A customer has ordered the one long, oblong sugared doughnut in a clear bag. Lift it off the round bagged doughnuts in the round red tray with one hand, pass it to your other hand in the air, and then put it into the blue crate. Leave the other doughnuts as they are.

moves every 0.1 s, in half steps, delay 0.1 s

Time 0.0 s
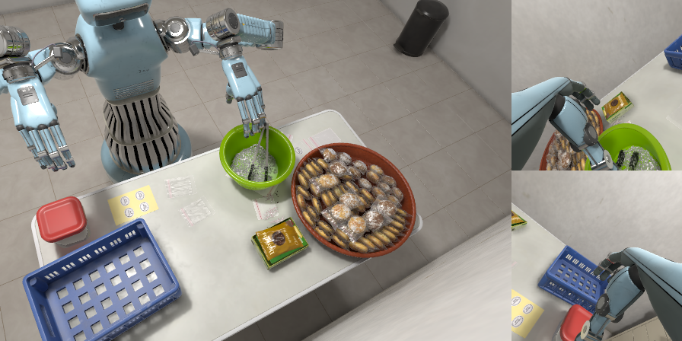C558 R400684373500600500546500411108t516523626i525655627m507655627r489656622l472656603e320681403 L510690410500600500454500589108t516477626i525345627m506345627r489344622l472344603e534683494

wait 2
Lr499512503l500503502
Lr499548501l502530515
Li501500500r500578477l507571508
Lr502573450l509586472
Lr501540454l504557448
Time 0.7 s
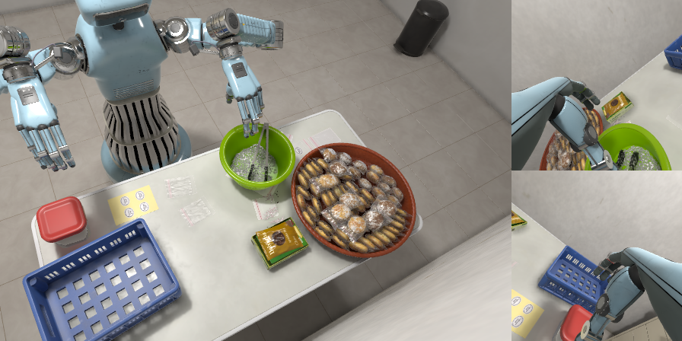C558 R400684373500600500546500411108t516523626i525655627m507655627r489656622l472656603e320681403 L510690410500600500454500589108t516477626i525345627m506345627r488413611l477401617e534683494

Lr501511478l501521457
L500500500r501501497l501502483
Lt500501499r501501497
L506500500t500495501i500507500m500507500r501501495l501499495
L524506497t500488500i500512500m500512500
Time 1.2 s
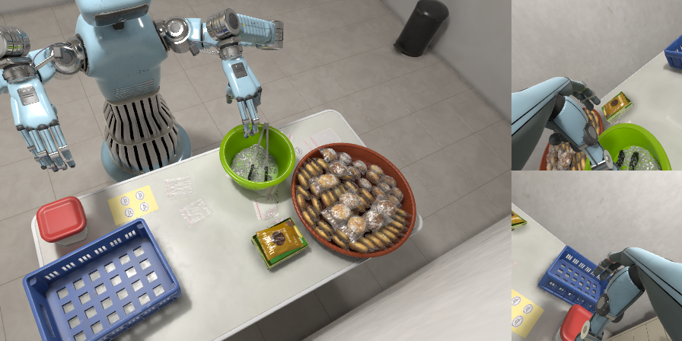C558 R400684373500600500546500411108t516523626i525655627m507655627r489656622l472656603e320681403 L511690410500600500454500589108t516477626i526345627m506345627r490436575l479440567e534683494

L547514496i500512500m500512500
L570522492t500491500i500512500m500512500
L584526490500502500500t500490501i500505500m500505500
L591528489t500492501i500505500m500505500
L594528489499502498500i500504500m500504500
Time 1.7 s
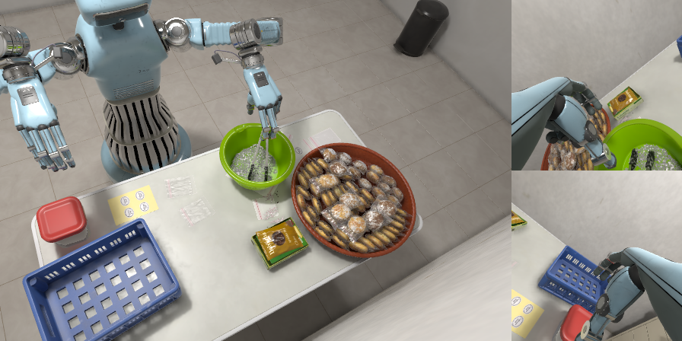C558 R400684373500600500546500411108t516523626i525655627m507655627r489656622l472656603e320681403 L528695408499600501455499589084t516462630i526362627m506362627r491437572l479439563e534686502

L593530488t500505500i500502500m500502500
L594528486t500495501i499508501m500509500r500500497l501500498
L594528486499500498500t500496499i500503500m500503500r500500499l501500500
L594530489t500487500i500507501m500507500r499500497l501500498
L594530489499502498500t500481500i499510500m500509499r499500496l501500497
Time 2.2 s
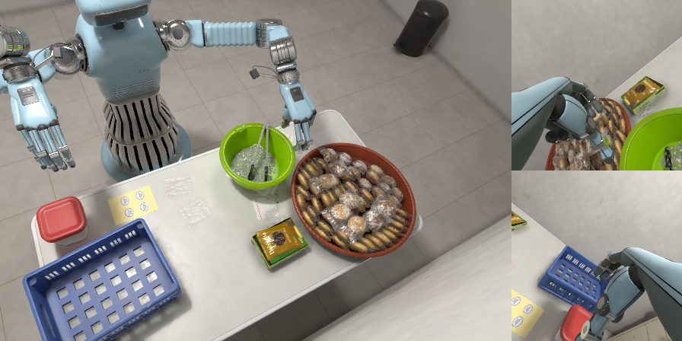C558 R400684373500600500546500411108t516523626i525655627m507655627r489656622l472656603e320681403 L554703405500600501456499590070t516456628i525370628m506369627r491437570l479439562e535690506

L593532488t500502499i500496499m500496500r500500502l501500501
L592534486r500500503l500500502
L587542487499500498500
L580552488l501500501
L573560489499500498500t500502500
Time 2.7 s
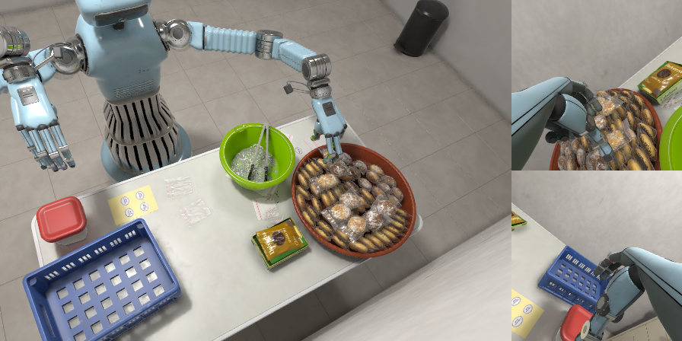C558 R400684373500600500546500411108t516523626i525655627m507655627r489656622l472656603e320681403 L579714402499600500458499591072t516454628i525367627m506366627r491437571l479439562e535696499

L560564490
L546560492
L532546494500502497500
L519532497
L509516498499500498500
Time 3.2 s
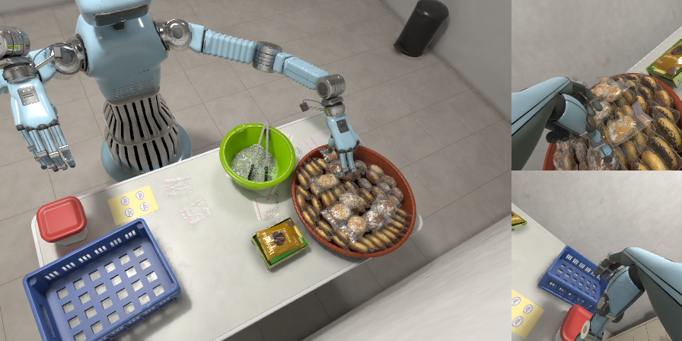C558 R400684373500600500546500411108t516523626i525655627m507655627r489656622l472656603e320681403 L593729400500600500459500591074t516456628i525366627m506366627r491437572l480439562e534703491

L502504499
hold
hold
hold
L499500498
L502514490
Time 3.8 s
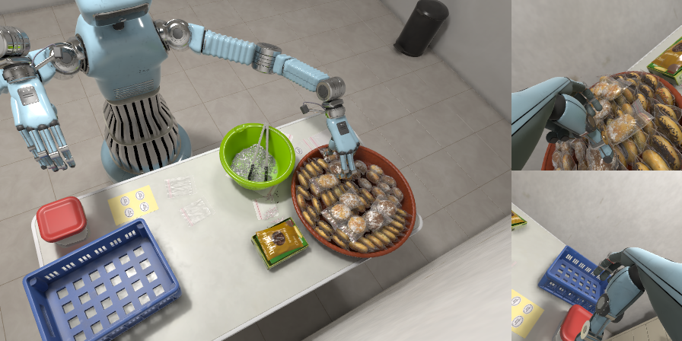C558 R400684373500600500546500411108t516523626i525655627m507655627r489656622l472656603e320681403 L593730400500600500459500591074t516456628i525366627m506366627r491437572l480439562e534704490

L504528480
L502540475
L503544476
L503544482
L502538490
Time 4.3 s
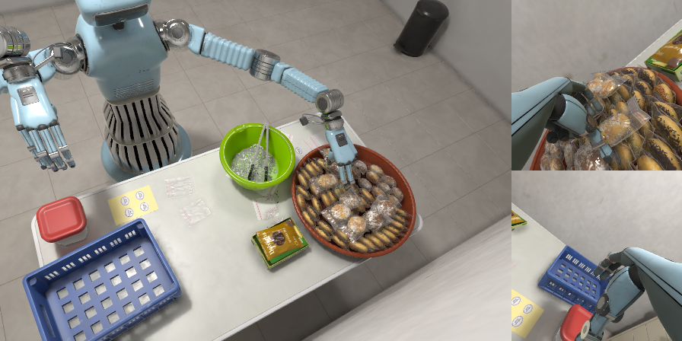C558 R400684373500600500546500411108t516523626i525655627m507655627r489656622l472656603e320681403 L594740395500600500459500591074t516456628i525366627m506366627r491437572l480439562e533707485

L502532499
L498526501
L498514501
hold
L500498500
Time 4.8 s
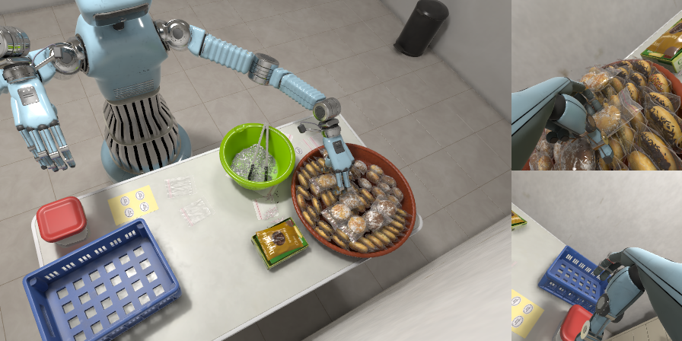C558 R400684373500600500546500411108t516523626i525655627m507655627r489656622l472656603e320681403 L594747394500600500459500591074t516456628i525366627m506366627r491437572l480439562e532711484

hold
Lt500498500i500503500m500502500
Lt500488500i500513500m500512500
Lt500488500
Lt500488499i500512500m500512500
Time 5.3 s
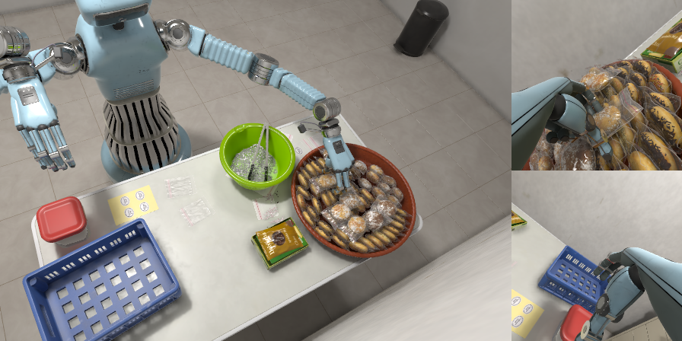C558 R400684373500600500546500411108t516523626i525655627m507655627r489656622l472656603e320681403 L594747394500600500459500591059t516450628i525375627m506374627r491437572l480439562e532711484

Lt500488499i500511500m500512500
Lt500494499i500505500m500505500
Lt500495499i500505500m500505500
Lt500499500i500501500m500501500
Lt500497500i500503500m500503499r500500498l501500499
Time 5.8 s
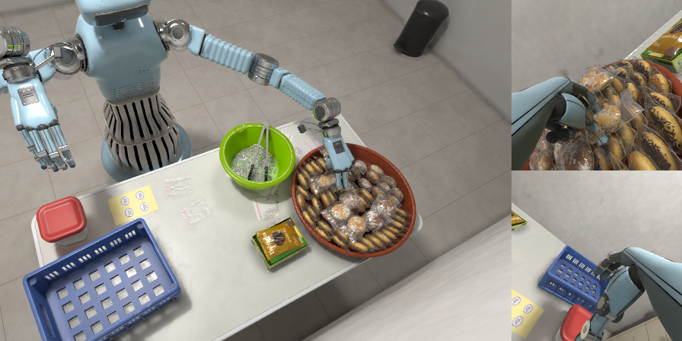C558 R400684373500600500546500411108t516523626i525655627m507655627r489656622l472656603e320681403 L594747394500600500459500591036t516437627i526385627m506384627r491437572l480439562e532711484

Lt500495500i500504500m500504499r500501496l501500496
hold
Lr500500496l501500496
Lt500493499i499506500m500506500r500500496l501500497
Lt500495499m500505500r500500496l500500497
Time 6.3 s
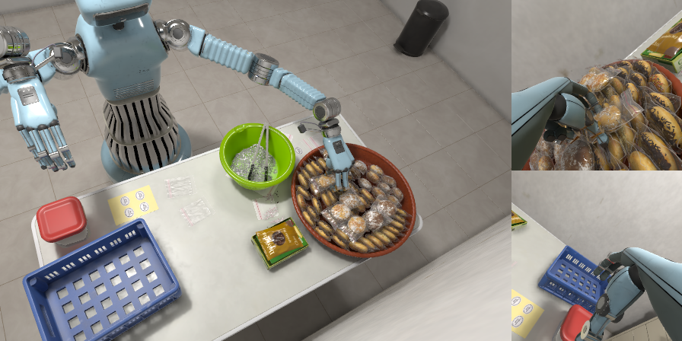C558 R400684373500600500546500411108t516523626i525655627m507655627r489656622l472656603e320681403 L594747394500600500459500591031t516434627i526387627m506387627r491438567l480439558e532711484

Lt500497499i500504500r499500496l500500497
Lr499499497l500500497
Rt500504500i500495500m500495500r500495500l500497502 L498496501r499498499l501500499
R508502493499500498500t500508502i500488500m500488500r500488500l501491503 L492476497r500498501l501500502
R515506484499500496500t500510501i500488500m500488500r500488500l500490502 L483452493t500498500r500499503l501500503e507474505
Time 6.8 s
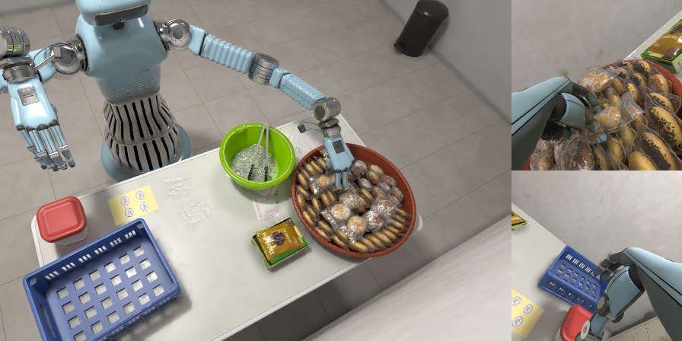C558 R400684373500600500546500411108t516525627i525652627m507652627r489652622l472653605e320681403 L594746394500600500459500591027t516433626i526390628m506390627r491438563l479439554e532711484

R524510473500500494500t500510500i500488500m500488500r500488500l500489500 L478432490m500501500r500499503l501501503
R532514467499500493500t500512500i500495500m500495500r500495500l500496500 L473418487r500500503l501501503
R538516461498500491500t500508500i500495500m500495500r500495500l500496500 L463420482501500502500r500500503
R540518457499500490500t500501500m500499500 L453428480500500503500l501500502
R541518456498500489500t500497498m500498500 L437442470498500504500
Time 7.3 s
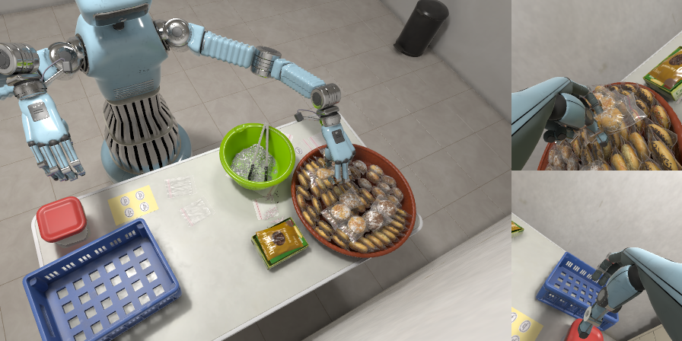C558 R409688364506600500546497411082t516539628i525637627m506638627r489638622l473640607e324684398 L586726390500600500458500591028t516434627i526390628m506389628r491437568l479439559e533703484

R541518456498500489500t500498499 L422460462500498506500r499500501l501500501
R541520456498500489500 L411476459500498506500l501500501
R543518455498500489500 L406488457498500507500t500498500
R543518455498500489500t500504500 L405492455497500508500r500500501
R541518456498500489500 L402492455497500508500
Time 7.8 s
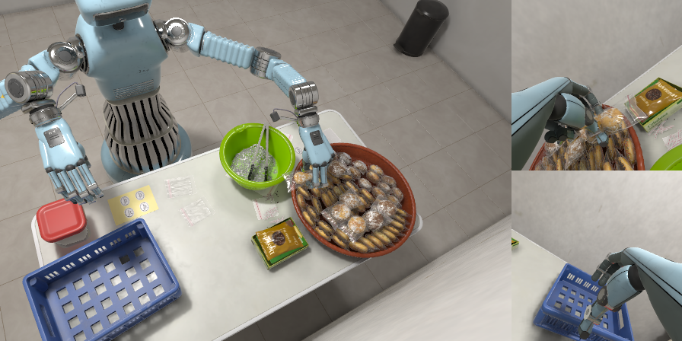C558 R421693352516599499546492411083t516537627i525636627m506637627r489637622l473639607e332692391 L563718379495600498457499590028t516434627i526390628m506389628r490437569l479439560e532701481

R540518454496500490500t500502500i500498500m500498500 L402492455498500507500e489500467
R541518456496500490500t500509501i500492501m500496500 L404494454498498507500
R541518456498500489500t500501500i500501500m501500500 L405494455498498507500
R541518456498500489500i500503500m500502500 L404494457499500508500
R541518456498500489500m500502500 L404492457499500508500
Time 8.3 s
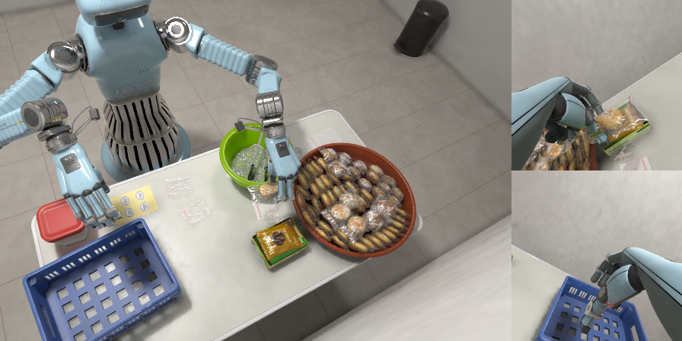C558 R434698339525597499545487412074t516544628i525634628m507635627r489637622l473639607e341699386 L537717365489599496456498590029t516434627i526390628m506389628r491437570l479440561e529703471

R544518456498500489500 L404492454498500507500
R548520461499500490500 L404492454498500507500
R550518467498500491500 L404492457497500508500
R550514478498500491500 L404494457497498508500l501500501e462494448
R550508488 L405494455497498505500
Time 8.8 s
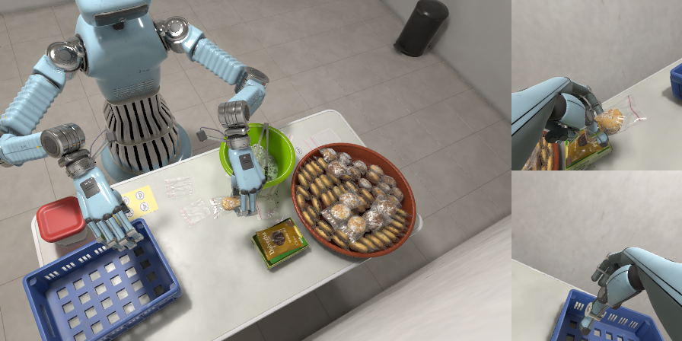C558 R447703329533594498544483412078t516542627i525636628m507636627r489637622l473639607e352706383 L510715352481598494455497589029t516434627i526390628m506389628r491437570l479440561e521703456

R544506499499502496500 L411492459497500505500
R539504508 L420494463498500507500
R529500512497500497500 L438494472
R518498511 L454496481498500501500
R509498508 L476498491498500501500
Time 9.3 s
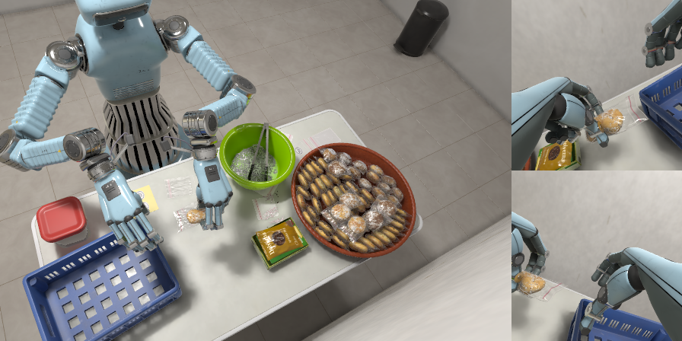C558 R458704330536593497543481412078t516542627i525636628m507636627r489637622l473639607e361708381 L488714342477597493454496589029t516434627i526390628m506389628r491437570l479440561e509701442

L493498498
hold
hold
hold
hold
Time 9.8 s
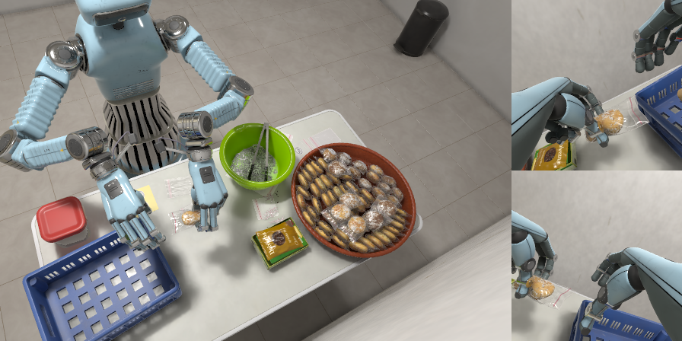C558 R459704330536593497543480412078t516542627i525636628m507636627r489637622l473639607e362708381 L486714341477597492454496589029t516434627i526390628m506389628r491437570l479440561e508701441

hold
L501498502500498500500
hold
hold
hold
hold
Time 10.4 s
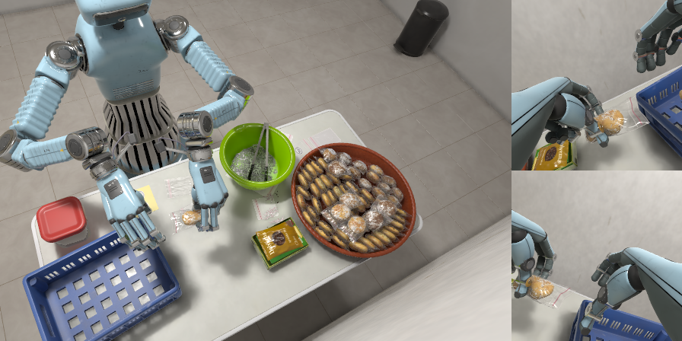C558 R459704330536593497543480412078t516542627i525636628m507636627r489637622l473639607e362708381 L487714341477597492454496588029t516434627i526390628m506389628r491437570l479440561e508701441

hold
hold
hold
hold
hold
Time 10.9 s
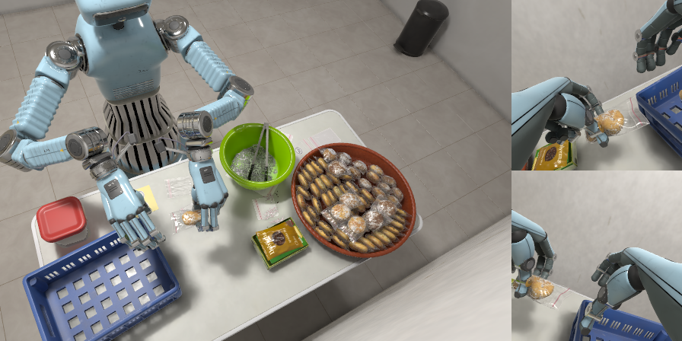C558 R459704330536593497543480412078t516542627i525636628m507636627r489637622l473639607e362708381 L487713341477597492454496589029t516434627i526390628m506389628r491437570l479440561e508701441

hold
hold
hold
hold
hold
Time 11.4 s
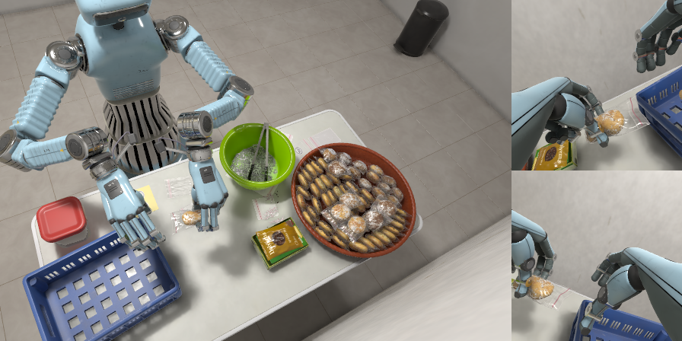C558 R459704330536593497543480412078t516542627i525636628m507636627r489637622l473639607e362708381 L487713341477597492454496589029t516434627i526390628m506389628r491437570l479440561e508701441

hold
hold
hold
hold
hold
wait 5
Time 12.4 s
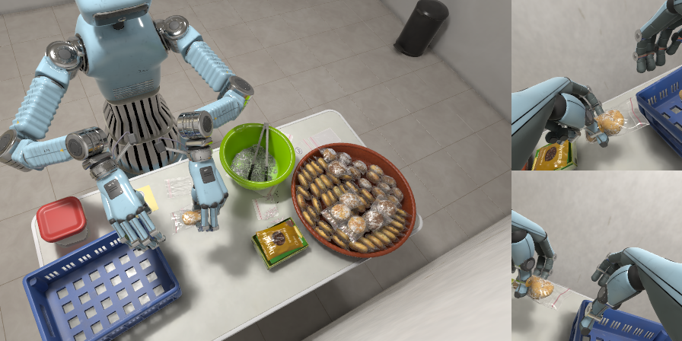C558 R459704330536593497543480412078t516542627i525636628m507636627r489637622l473639607e362708381 L487713341477597492454496589029t516434627i526390628m506389628r491437570l479440561e508701441

hold
hold
hold
hold
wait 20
R532514515501502502500
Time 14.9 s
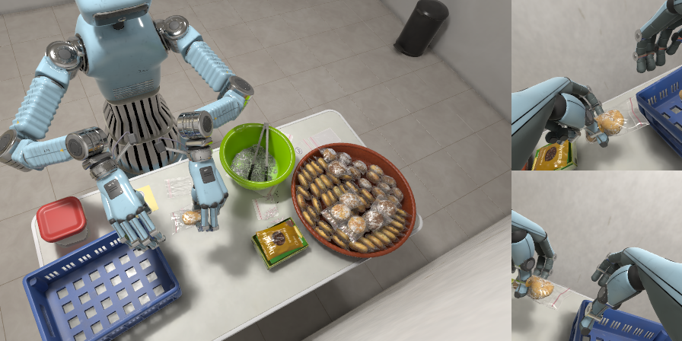C558 R459704330536593497543480412078t516542627i525636628m507636627r489637622l473639607e362708381 L487713341477597492454496589029t516434627i526390628m506389628r491437570l479440561e508701441

R561528527
R566532527500504500500
R552526521500504500500 L498498501
R539520517
R529516512500502500500 L498498501
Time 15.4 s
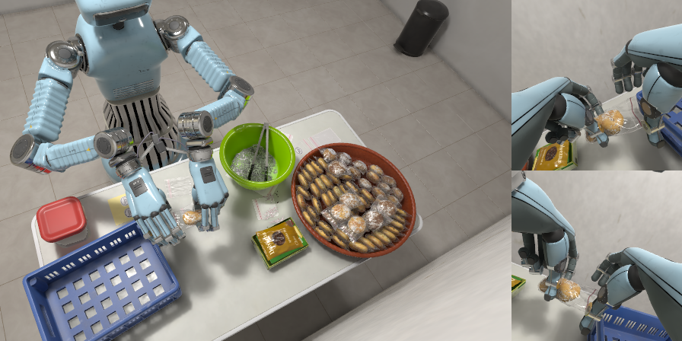C558 R471711335535594497541482411078t516542627i525636628m507636627r489637622l473639606e373711381 L487714341477597492453496588029t516434627i526390628m506389628r491437570l479440561e508701441

R519514507
R512510505
R505504503
hold
hold
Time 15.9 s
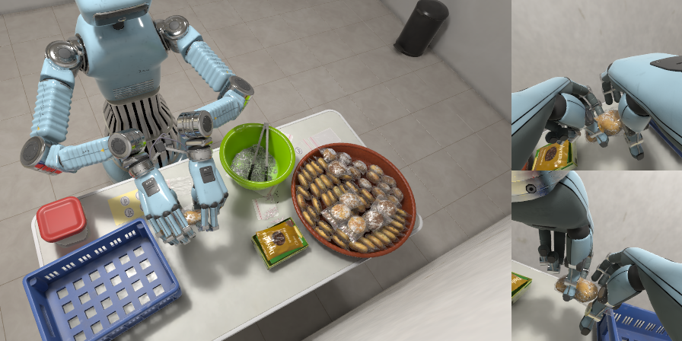C558 R476714337535594497540482410078t516542627i525636628m507636627r489637622l473639606e377713381 L487713341477597492454496589029t516434627i526390628m506389628r491437570l479440561e508701441

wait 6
R498498501
Rt500501500i500499500m500499500r500499500l500499500
Rt500512500i500488500m500488500r500488500l500489500
Rl500489500
Rt500512500i500489500m500488500r500488500l500489499
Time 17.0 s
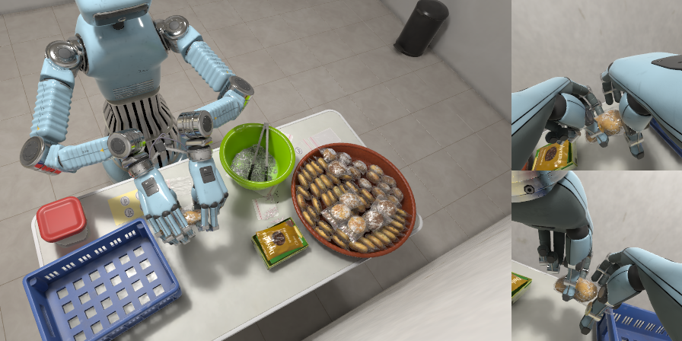C558 R476714337535594497541482410071t516545628i525632628m507633627r489633622l473635607e377713381 L487713341477597492454496589029t516434627i526390628m506389628r491437570l479440561e508701441

Rt500512499i500488500m500488500r500488500l500489499
Rt500512499i500488500m500488500r500488500l500489500
Rt500502500i500499500m500499500r500495500l500495500
Rt500504500i500498500m500499500r500495500l500495500
Rt500506499i500496499m500498499r500496500l500496500
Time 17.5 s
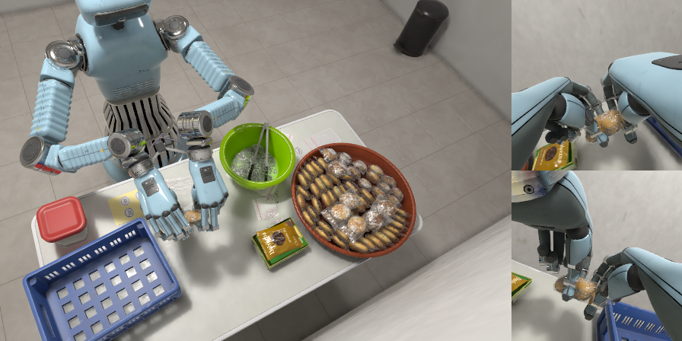C558 R476714337535594497540482410038t516562627i525616628m507616627r489615622l473617606e377713381 L487713341477597492454496588029t516434627i526390628m506389628r491437570l479440561e508701441

Rl500496500
hold
Rt500505500i499495500m500497500r500497500l500497500
Rt500505500m500496500r500497500
Ri500495500r500497500l500498500
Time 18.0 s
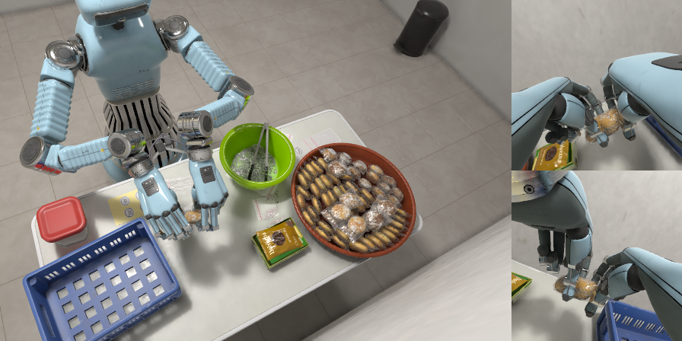C558 R476714337535594497540482410031t516567627i525614627m507614627r489611623l472613606e377713381 L487713341477597492454496588029t516434627i526390628m506389628r491437570l479440561e508701441

Rt500504499i500495499m500496500r500496500l500497500
Rt500502499
Rt500501499i500497500r500497500
Rl500498500
Rt500501500
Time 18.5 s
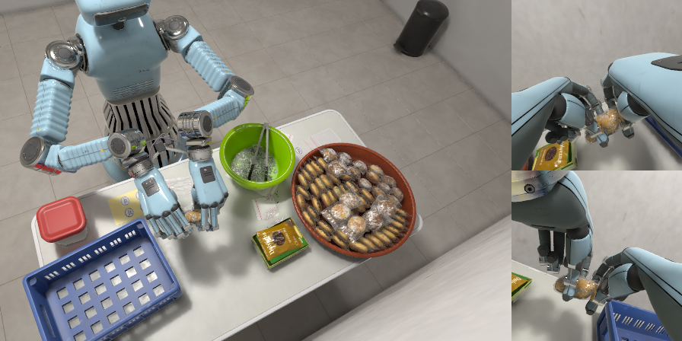C558 R476714337535594497540482410025t516569626i525611627m507610627r489606623l472609606e377713381 L487713341477597492454496588029t516434627i526390628m506389628r491437570l479440561e508701441

Rl500499500
Rt500501500
Rt500501500i500498500
Rt500501500
Rt500501500
hold
Rt500501500
hold
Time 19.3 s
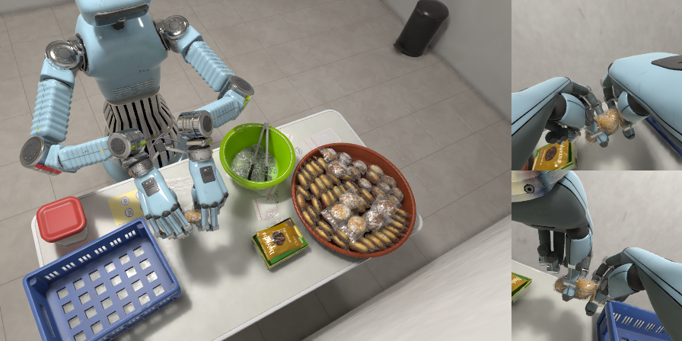C558 R476714337535594497540482410026t516568627i525612628m507610627r489605623l472607606e377713381 L487713341477597492454496588029t516434627i526390628m506389628r491437570l479440561e508701441

hold
hold
hold
hold
hold
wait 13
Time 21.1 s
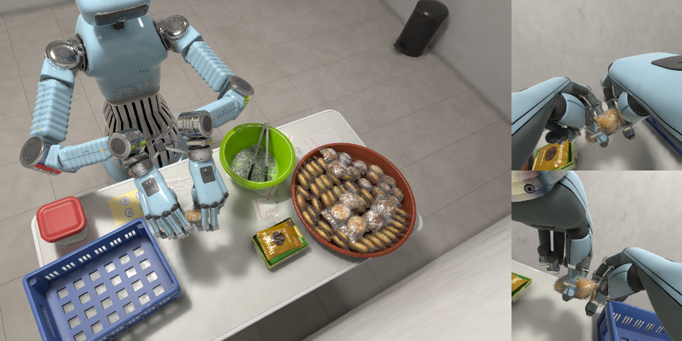C558 R476714337535594497540482410026t516568627i525612628m507610627r489605623l472607606e377713381 L487713341477597492454496588029t516434627i526390628m506389628r491437570l479440561e508701441

hold
hold
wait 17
Lt500502500i500497500m500497500
Lt500512501i500487500m500487500r500500501
Lt500518501i500480500m500481500l501500501
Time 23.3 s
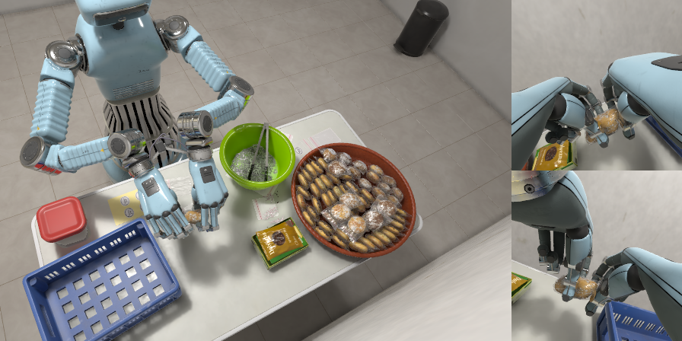C558 R476714337535594497540482410026t516568627i525612628m507610627r489605623l472607606e377713381 L487713341477597492454496588034t516437627i526387628m506386628r491437570l479440561e508701441

Lt500516500i499483499m500484499
Lt500511500r500500501
Lt500504500
Lt500501500
R497498500 L500498500
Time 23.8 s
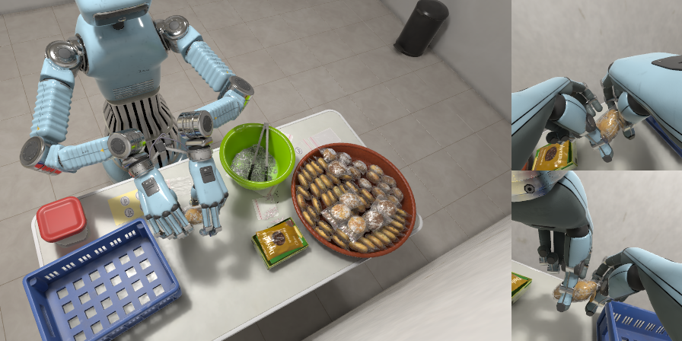C558 R476714337535594497541482410026t516568627i525612628m507609627r489605623l472607606e377713381 L487713341477597492454496588071t516455628i525368627m507367627r491437572l480440562e508701441

R479498494 L512490505
R456500486e459496499 L529480512
R435500474501498502500e439492500 L541472517
R420502463503496503500 L547468517
R415506455505490506500 L549468516
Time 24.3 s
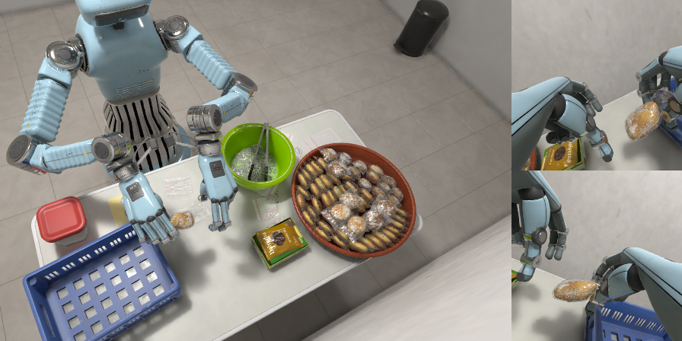C558 R465714333534594497542482411026t516568627i525612628m507609627r489605623l472607606e369713381 L494709344477597492454496589071t516455628i525367627m507367627r491437572l480440562e510700443

R417510448511486509500 L547470517
R422512441512482511500 L539474514
R425514435512480514500 L528480510
R425518433513480515500r500499500 L515490505
R428516436513480515500 L505496503
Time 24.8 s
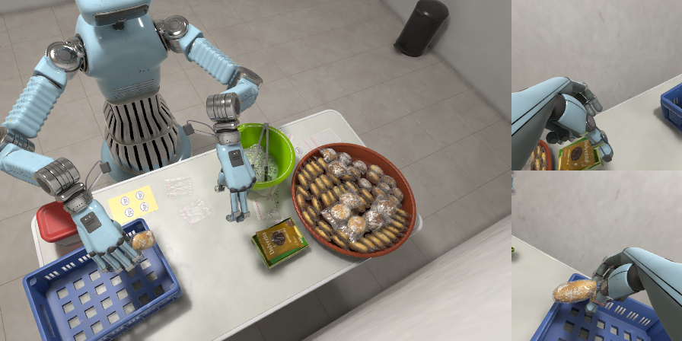C558 R443718317523596512556497418026t516568627i525612628m507609627r489605623l472607606e355708382 L504702347477597492454496589071t516455628i525367627m507367627r491437572l480440562e514696447

R433514442512482514500
R441512448511484512500
R454510460506486510500
R469508474504490507500
R483504486
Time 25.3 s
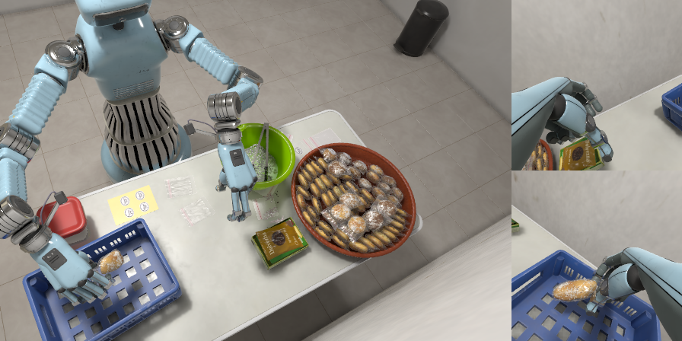C558 R427722303510596525569511428025t516568627i525611628m507609627r489604623l472607606e363700380 L504702347477597492454496588071t516455628i525367627m507367627r491437572l480440562e515696447

R493500495500500503500
R497500500t500497500i500501500m500503501r500508500l500508500
Rt500497500m500503500
hold
Rt501501499
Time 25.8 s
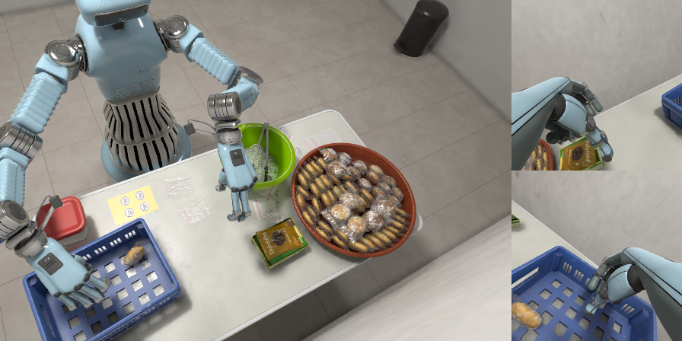C558 R426722302509596525569512429026t516569628i525611628m507611627r489611623l472614606e365698380 L504702347477597492454496588071t516455628i525367627m507367627r491437572l480440562e515696447

Rt500499499
hold
Rt500503498
Rt500500499
hold
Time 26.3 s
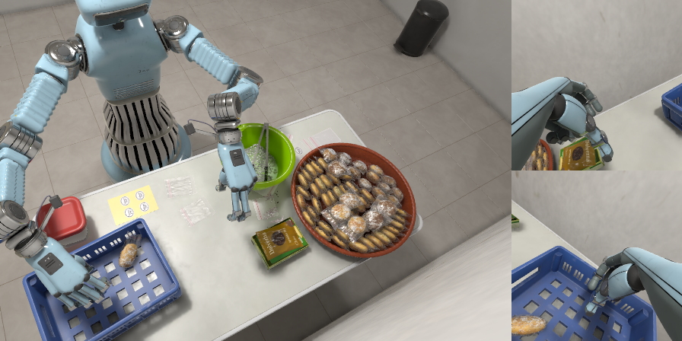C558 R426722302509596525569512429027t516568627i525611628m507612627r489612623l472615606e365698380 L504702347477597492454496589071t516455628i525367627m507367627r491437572l480440562e515696447

Rt500498500
hold
hold
hold
hold
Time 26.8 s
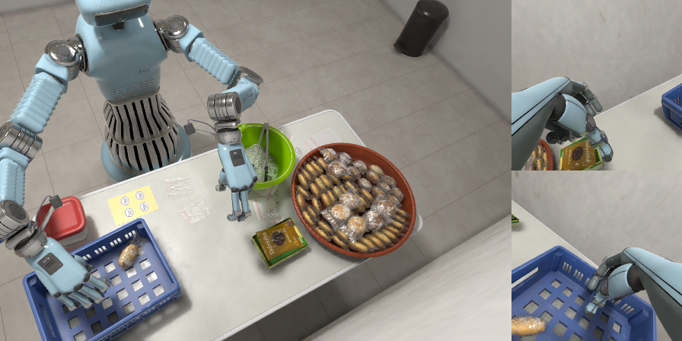C558 R426722302509596525569512429029t516566626i525611628m507612627r489612623l472615606e365698380 L504702347477597492454496589071t516455628i525367627m507367627r491437572l480440562e515696447

hold
hold
hold
R505506509500492500500t500488501i500512500m500512500r500512500l501510500
R510514521500484500500t500486501i500515499m500515500r500515500l500515500
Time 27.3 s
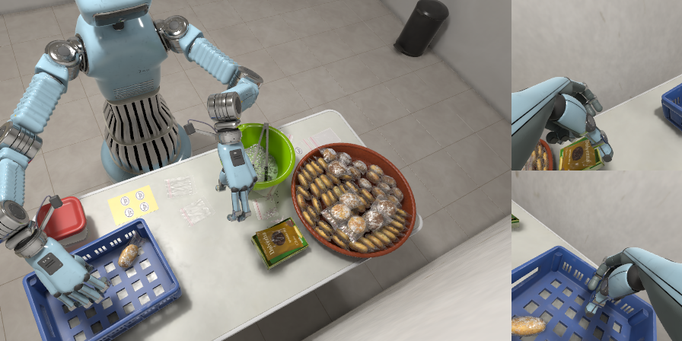C558 R426722302508596525570512429030t516566627i525612628m507612627r489613623l472616606e365698380 L504702347477597492454496589071t516455628i525367627m507367627r491437572l480440562e515696447

R514520528500476500500t500488501i500512499
R518524532502470499500i500505500
R520528535503468500500m500501500
R522528537501468502500
R520528538501466502500
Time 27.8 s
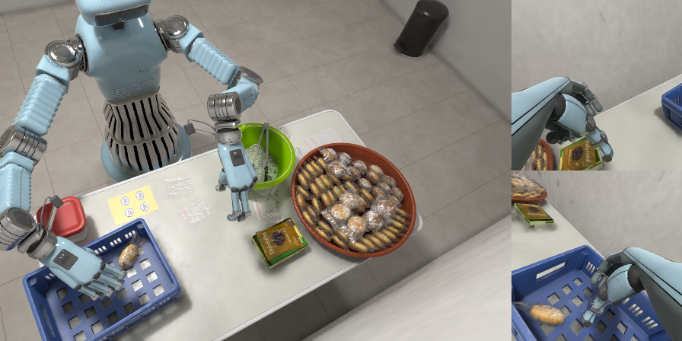C558 R430729311501596527586513450058t516552628i525626628m507626627r489627623l472630606e367701380 L504702347477597492454496589071t516455628i525367627m507367627r491437572l480440562e515696447

R520530538503466500500
R519536537503470500500
R516544534500474500500
R511554528500482500500
R504560520
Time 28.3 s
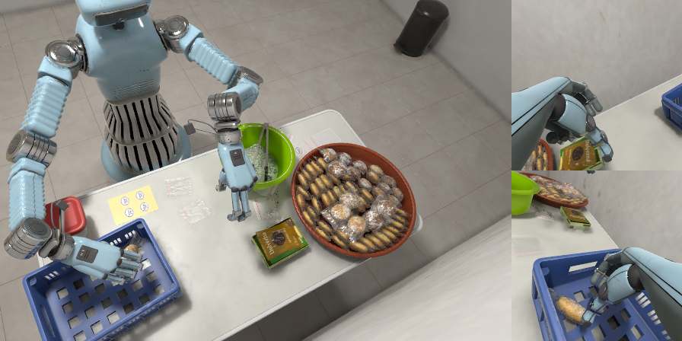C558 R434740320493596527596513476058t516552628i525626628m507626627r489627623l472630606e372705380 L504702347477597492454496588071t516455628i525367627m507367627r491437572l480440562e515696447

R499556511500498500500
R498546507
R500538506
R500530503
R498518501
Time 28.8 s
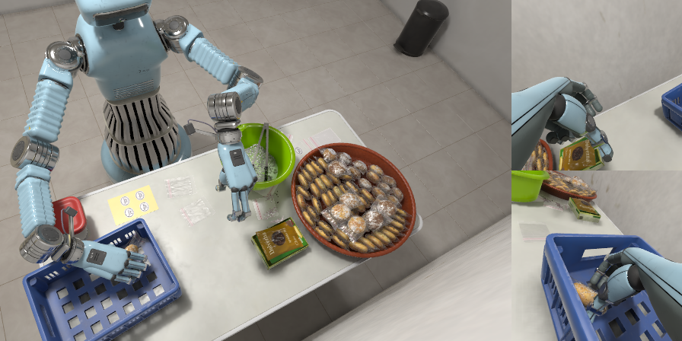C558 R434753323493596527597514478058t516552628i525626628m507626627r489627623l472630606e370714381 L504702347477597492454496589071t516455628i525367627m507367627r491437572l480440562e515696447

R498504501
hold
hold
Rt500506500i500494500m500494501r500494500l500494500
Rt500512499i500488500m500488500r500488500l500488500
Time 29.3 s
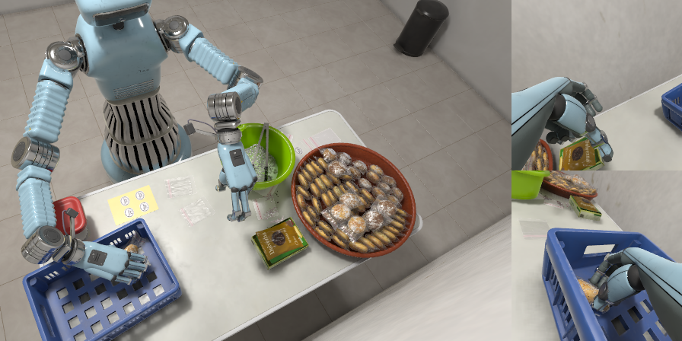C558 R434755323493596527597514478058t516552628i525626628m507626627r489627623l472630606e370715382 L504702347477597492454496589071t516455628i525367627m507367627r491437572l480440562e515696447

Rt500512499i500488500m500488500r500488500l500488500
Rt500511499i500489500m500488500r500489500l500489500
Rt500504499i500495500m500495500r500495500l500495500
Rt500504500i500495500m500496500r500496500l500496500
Rt500502501i500499500m500499500r500496500l500496500
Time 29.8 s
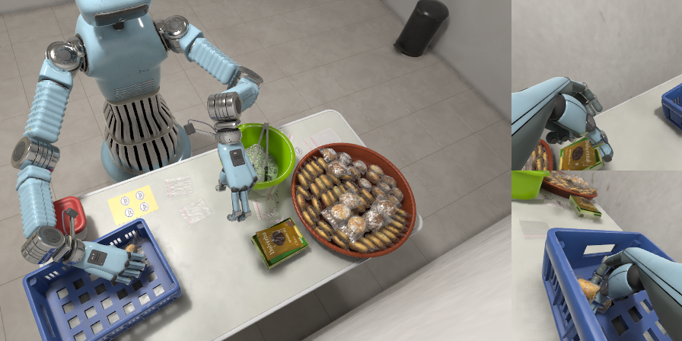C558 R434755323493596527597514478030t516565627i525612628m507611628r489611623l472614606e370715382 L504702347477597492454496589071t516455628i525367627m507367627r491437572l480440562e515696447

Rt500502499i499498499m500498499r500495500l500495500
Rt500505499i499495499m500496499r500494500l501494500
Rt500506498i499494499m500495499
Rl500498500
Rr500498500l500499500
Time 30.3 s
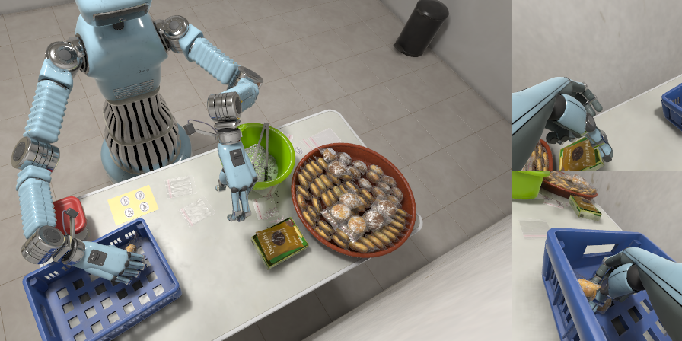C558 R434755323493596527597514478022t516570626i524608627m507608627r489604623l473606606e370715382 L504702347477597492454496589071t516455628i525367627m507367627r491437572l480440562e515696447

Rt500502500l500499500
Rl500498500
Rt500500501i500495500m500495500r500496499l500496500
Rt500502499l500496500
R502484496i500497500m500497500
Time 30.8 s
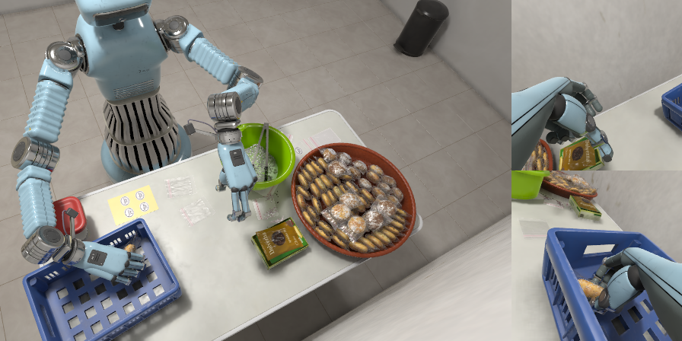C558 R434755323493596527597514478019t516570628i524605627m507605627r489601622l472603606e370715382 L504702347477597492454496589071t516455628i525367627m507367627r491437572l480440562e515696447

R501468489
R500458484500502500500t500502499r500498500
R498456483500504500500
R496466480499510498500m500498500l500499500
R494480478498516494500i500498500
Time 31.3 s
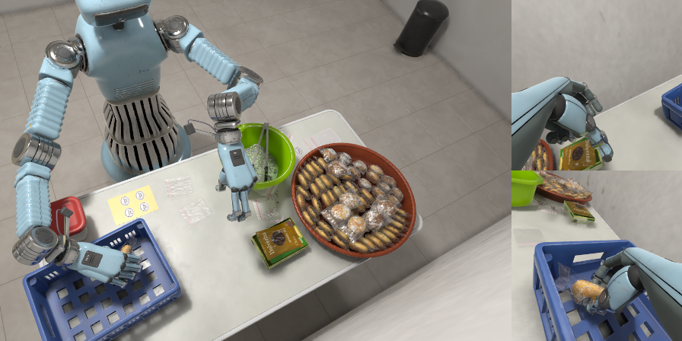C558 R434746319494596528596513476017t516571626i525605628m507604627r489598622l472601606e373709380 L504702347477597492454496589071t516455628i525367627m507367627r491437572l480440562e515696447

R492490478498518494500
R491494481498518494500r500499500l500499500e469510504
R493498483498520494500e464514505 Le503494503
R491500484498520494500m500498499e468516506
R491498484498520494500
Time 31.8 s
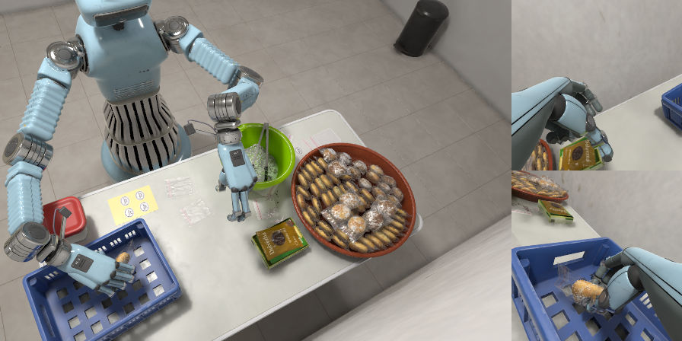C558 R433744313504597526591508459017t516571627i525604628m507604628r489598622l472600606e367710380 L504702347477597492454496588071t516455628i525367627m507367627r491437572l480440562e515696447

R493498483498520494500
R493500483498518494500
R491498484498518494500
R492496485498516494500
R494498490496514495500
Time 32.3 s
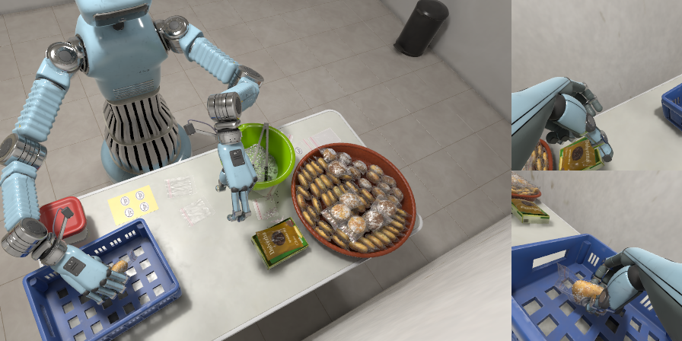C558 R431744308513597523582502443017t516571627i525604628m507603627r489598622l472600606e361714382 L504702347477597492454496589071t516455628i525367627m507367627r491437572l480440562e515695448

R498500494497508497500
hold
hold
hold
hold
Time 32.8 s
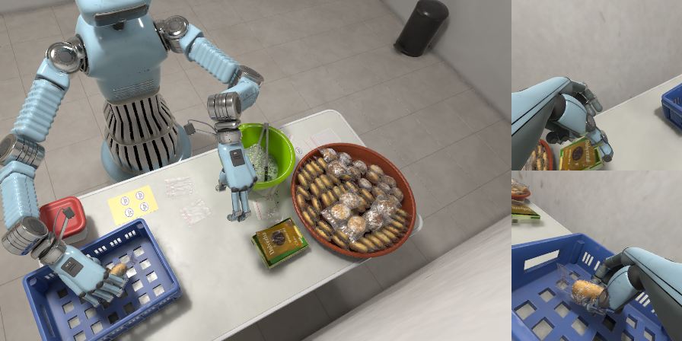C558 R431744307516597521579500439017t516571627i525604628m507603627r489598622l472600606e359715383 L504702347477597492454496588071t516455628i525367627m507367627r491437572l480440562e515695448

hold
hold
hold
R498512501
R498528501
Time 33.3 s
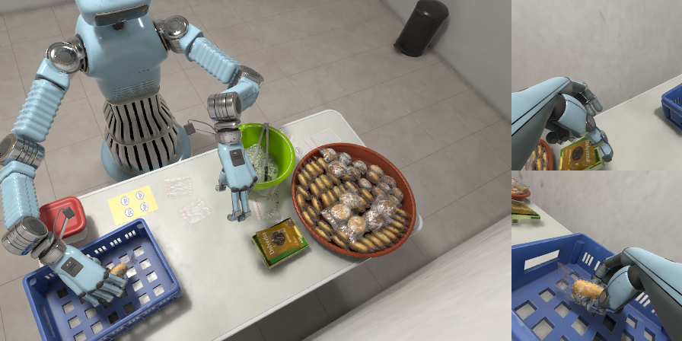C558 R431744307516597520579500439017t516571627i525604628m507603627r489598622l472600606e359715383 L504702347477597492454496588071t516455628i525367627m507367627r491437572l480440562e515695448

R500536500
R500534500
R501532502
R500528503
R498516501
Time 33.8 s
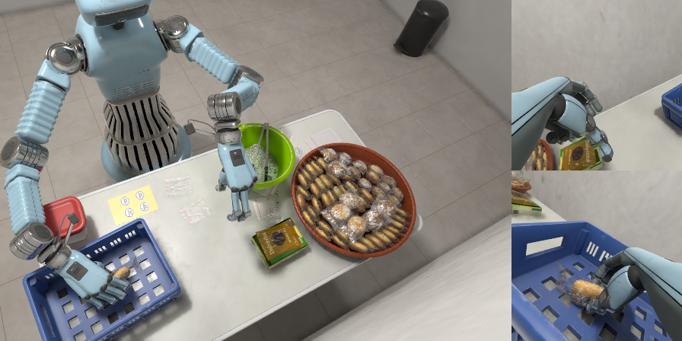C558 R431754307516597521579500439017t516571627i525604628m507603627r489598622l472600606e359720384 L504702347477597492454496589071t516455628i525367627m507367627r491437572l480440562e515695448

hold
hold
hold
hold
Rt500500501i500501500m500502500r500504501l500504501
Rt500490503i501514501m500515501r500518502l500516503
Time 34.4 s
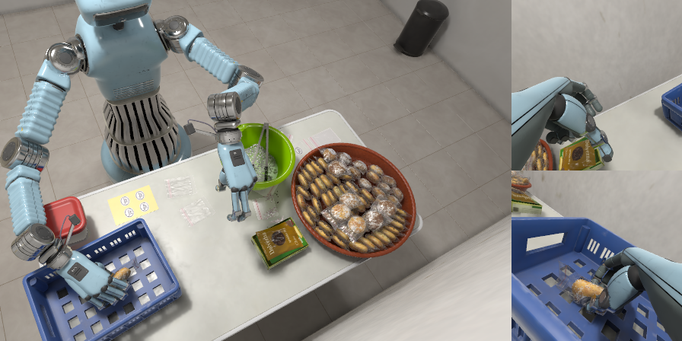C558 R431755307516597521579500439017t516571627i525604628m507603627r489598622l472600606e359721384 L504702347477597492454496589071t516455628i525367627m507367627r491437572l480440562e515695448

Rt500478502i500527500m500527500r500527502l498528504
Rt501477500i500526499m499522500r500530499l500528500
Rm499517499r500520498l501520497
Rm500508499r500511498l502511496
hold
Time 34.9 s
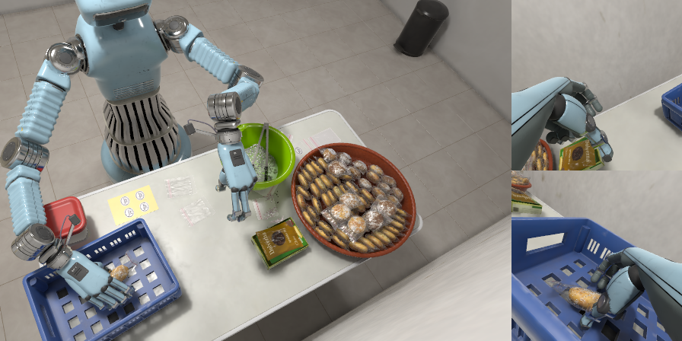C558 R431755307516597521579500439070t516546629i525634628m506631628r489632623l472633609e359721384 L504702347477597492454496589071t516455628i525367627m507367627r491437572l480440562e515695448

Rt500499499
Rt500499499
hold
hold
hold
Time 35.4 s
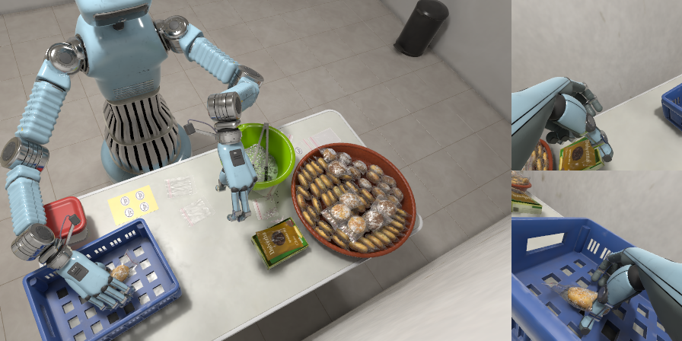C558 R431755307516597521579500439077t516542628i525635627m507635627r489636623l473638606e359721384 L504702347477597492454496589071t516455628i525367627m507367627r491437572l480440562e515695448

hold
hold
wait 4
R500488500
R500472500
R500458500
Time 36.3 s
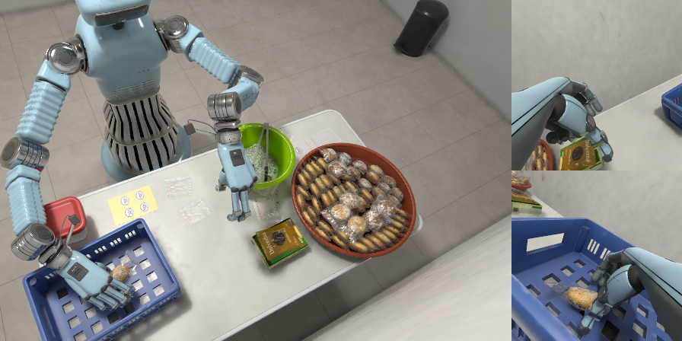C558 R431754307516597521579500439076t516543628i525635627m507635627r489636623l473638606e359720384 L504702347477597492454496589071t516455628i525367627m507367627r491437572l480440562e515695448

R498454501
R498442501
R501428502
R501416502
R500408500
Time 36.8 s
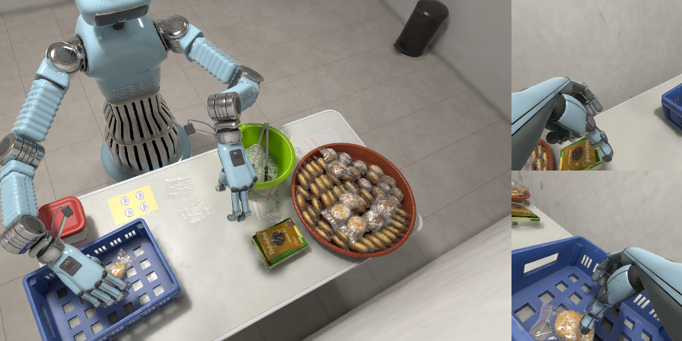C558 R431740307516597521579500439076t516543628i525635627m507635627r489636623l473638606e359714382 L504702347477597492454496589071t516455628i525367627m507367627r491437572l480440562e515695448

R500410500
R500418500
R500434500
R498454501
R498474501
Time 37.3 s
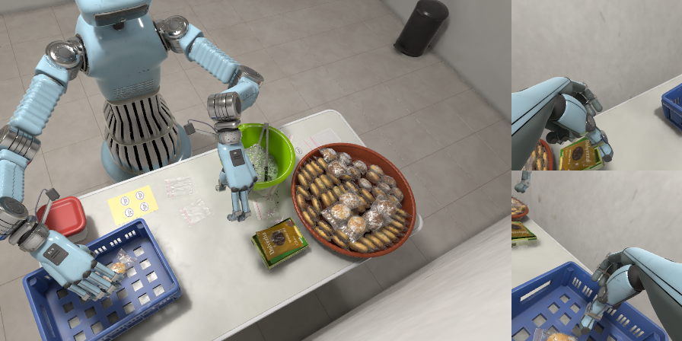C558 R431717307516597521579500439076t516543628i525635627m507635627r489636623l473638606e362701380 L504702347477597492454496588071t516455628i525367627m507367627r491437572l480440562e515695448

R500488500
hold
hold
hold
hold
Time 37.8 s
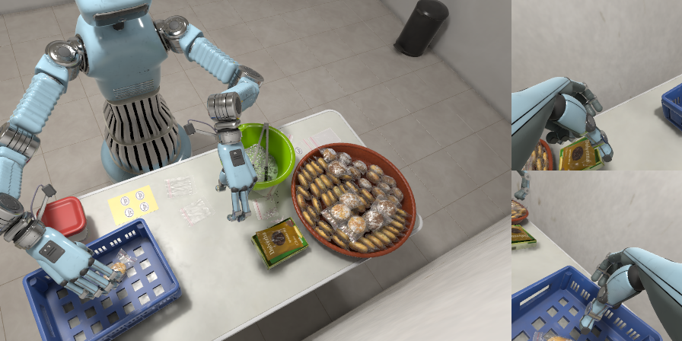C558 R431714307516597521579500439076t516543628i525635627m507635627r489636623l473638606e363699380 L504702347477597492454496589071t516455628i525367627m507367627r491437572l480440562e515695448

hold
hold
hold
hold
hold
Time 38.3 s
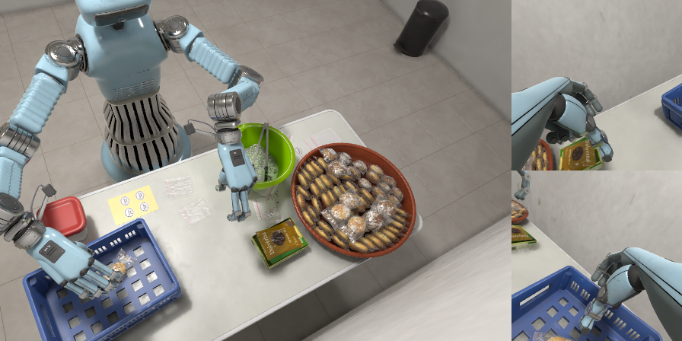C558 R431714307516597521579500439076t516543628i525635627m507635627r489636623l473638606e363699380 L504702347477597492454496589071t516455628i525367627m507367627r491437572l480440562e515695448

hold
hold
hold
hold
hold
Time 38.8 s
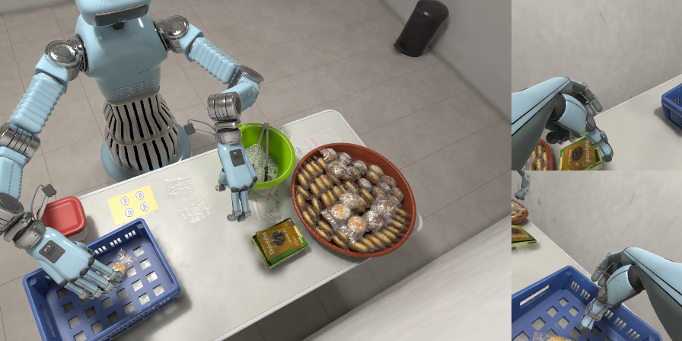C558 R431714307516597521579500439076t516543628i525635627m507635627r489636623l473638606e363699380 L504702347477597492454496589071t516455628i525367627m507367627r491437572l480440562e515695448

done
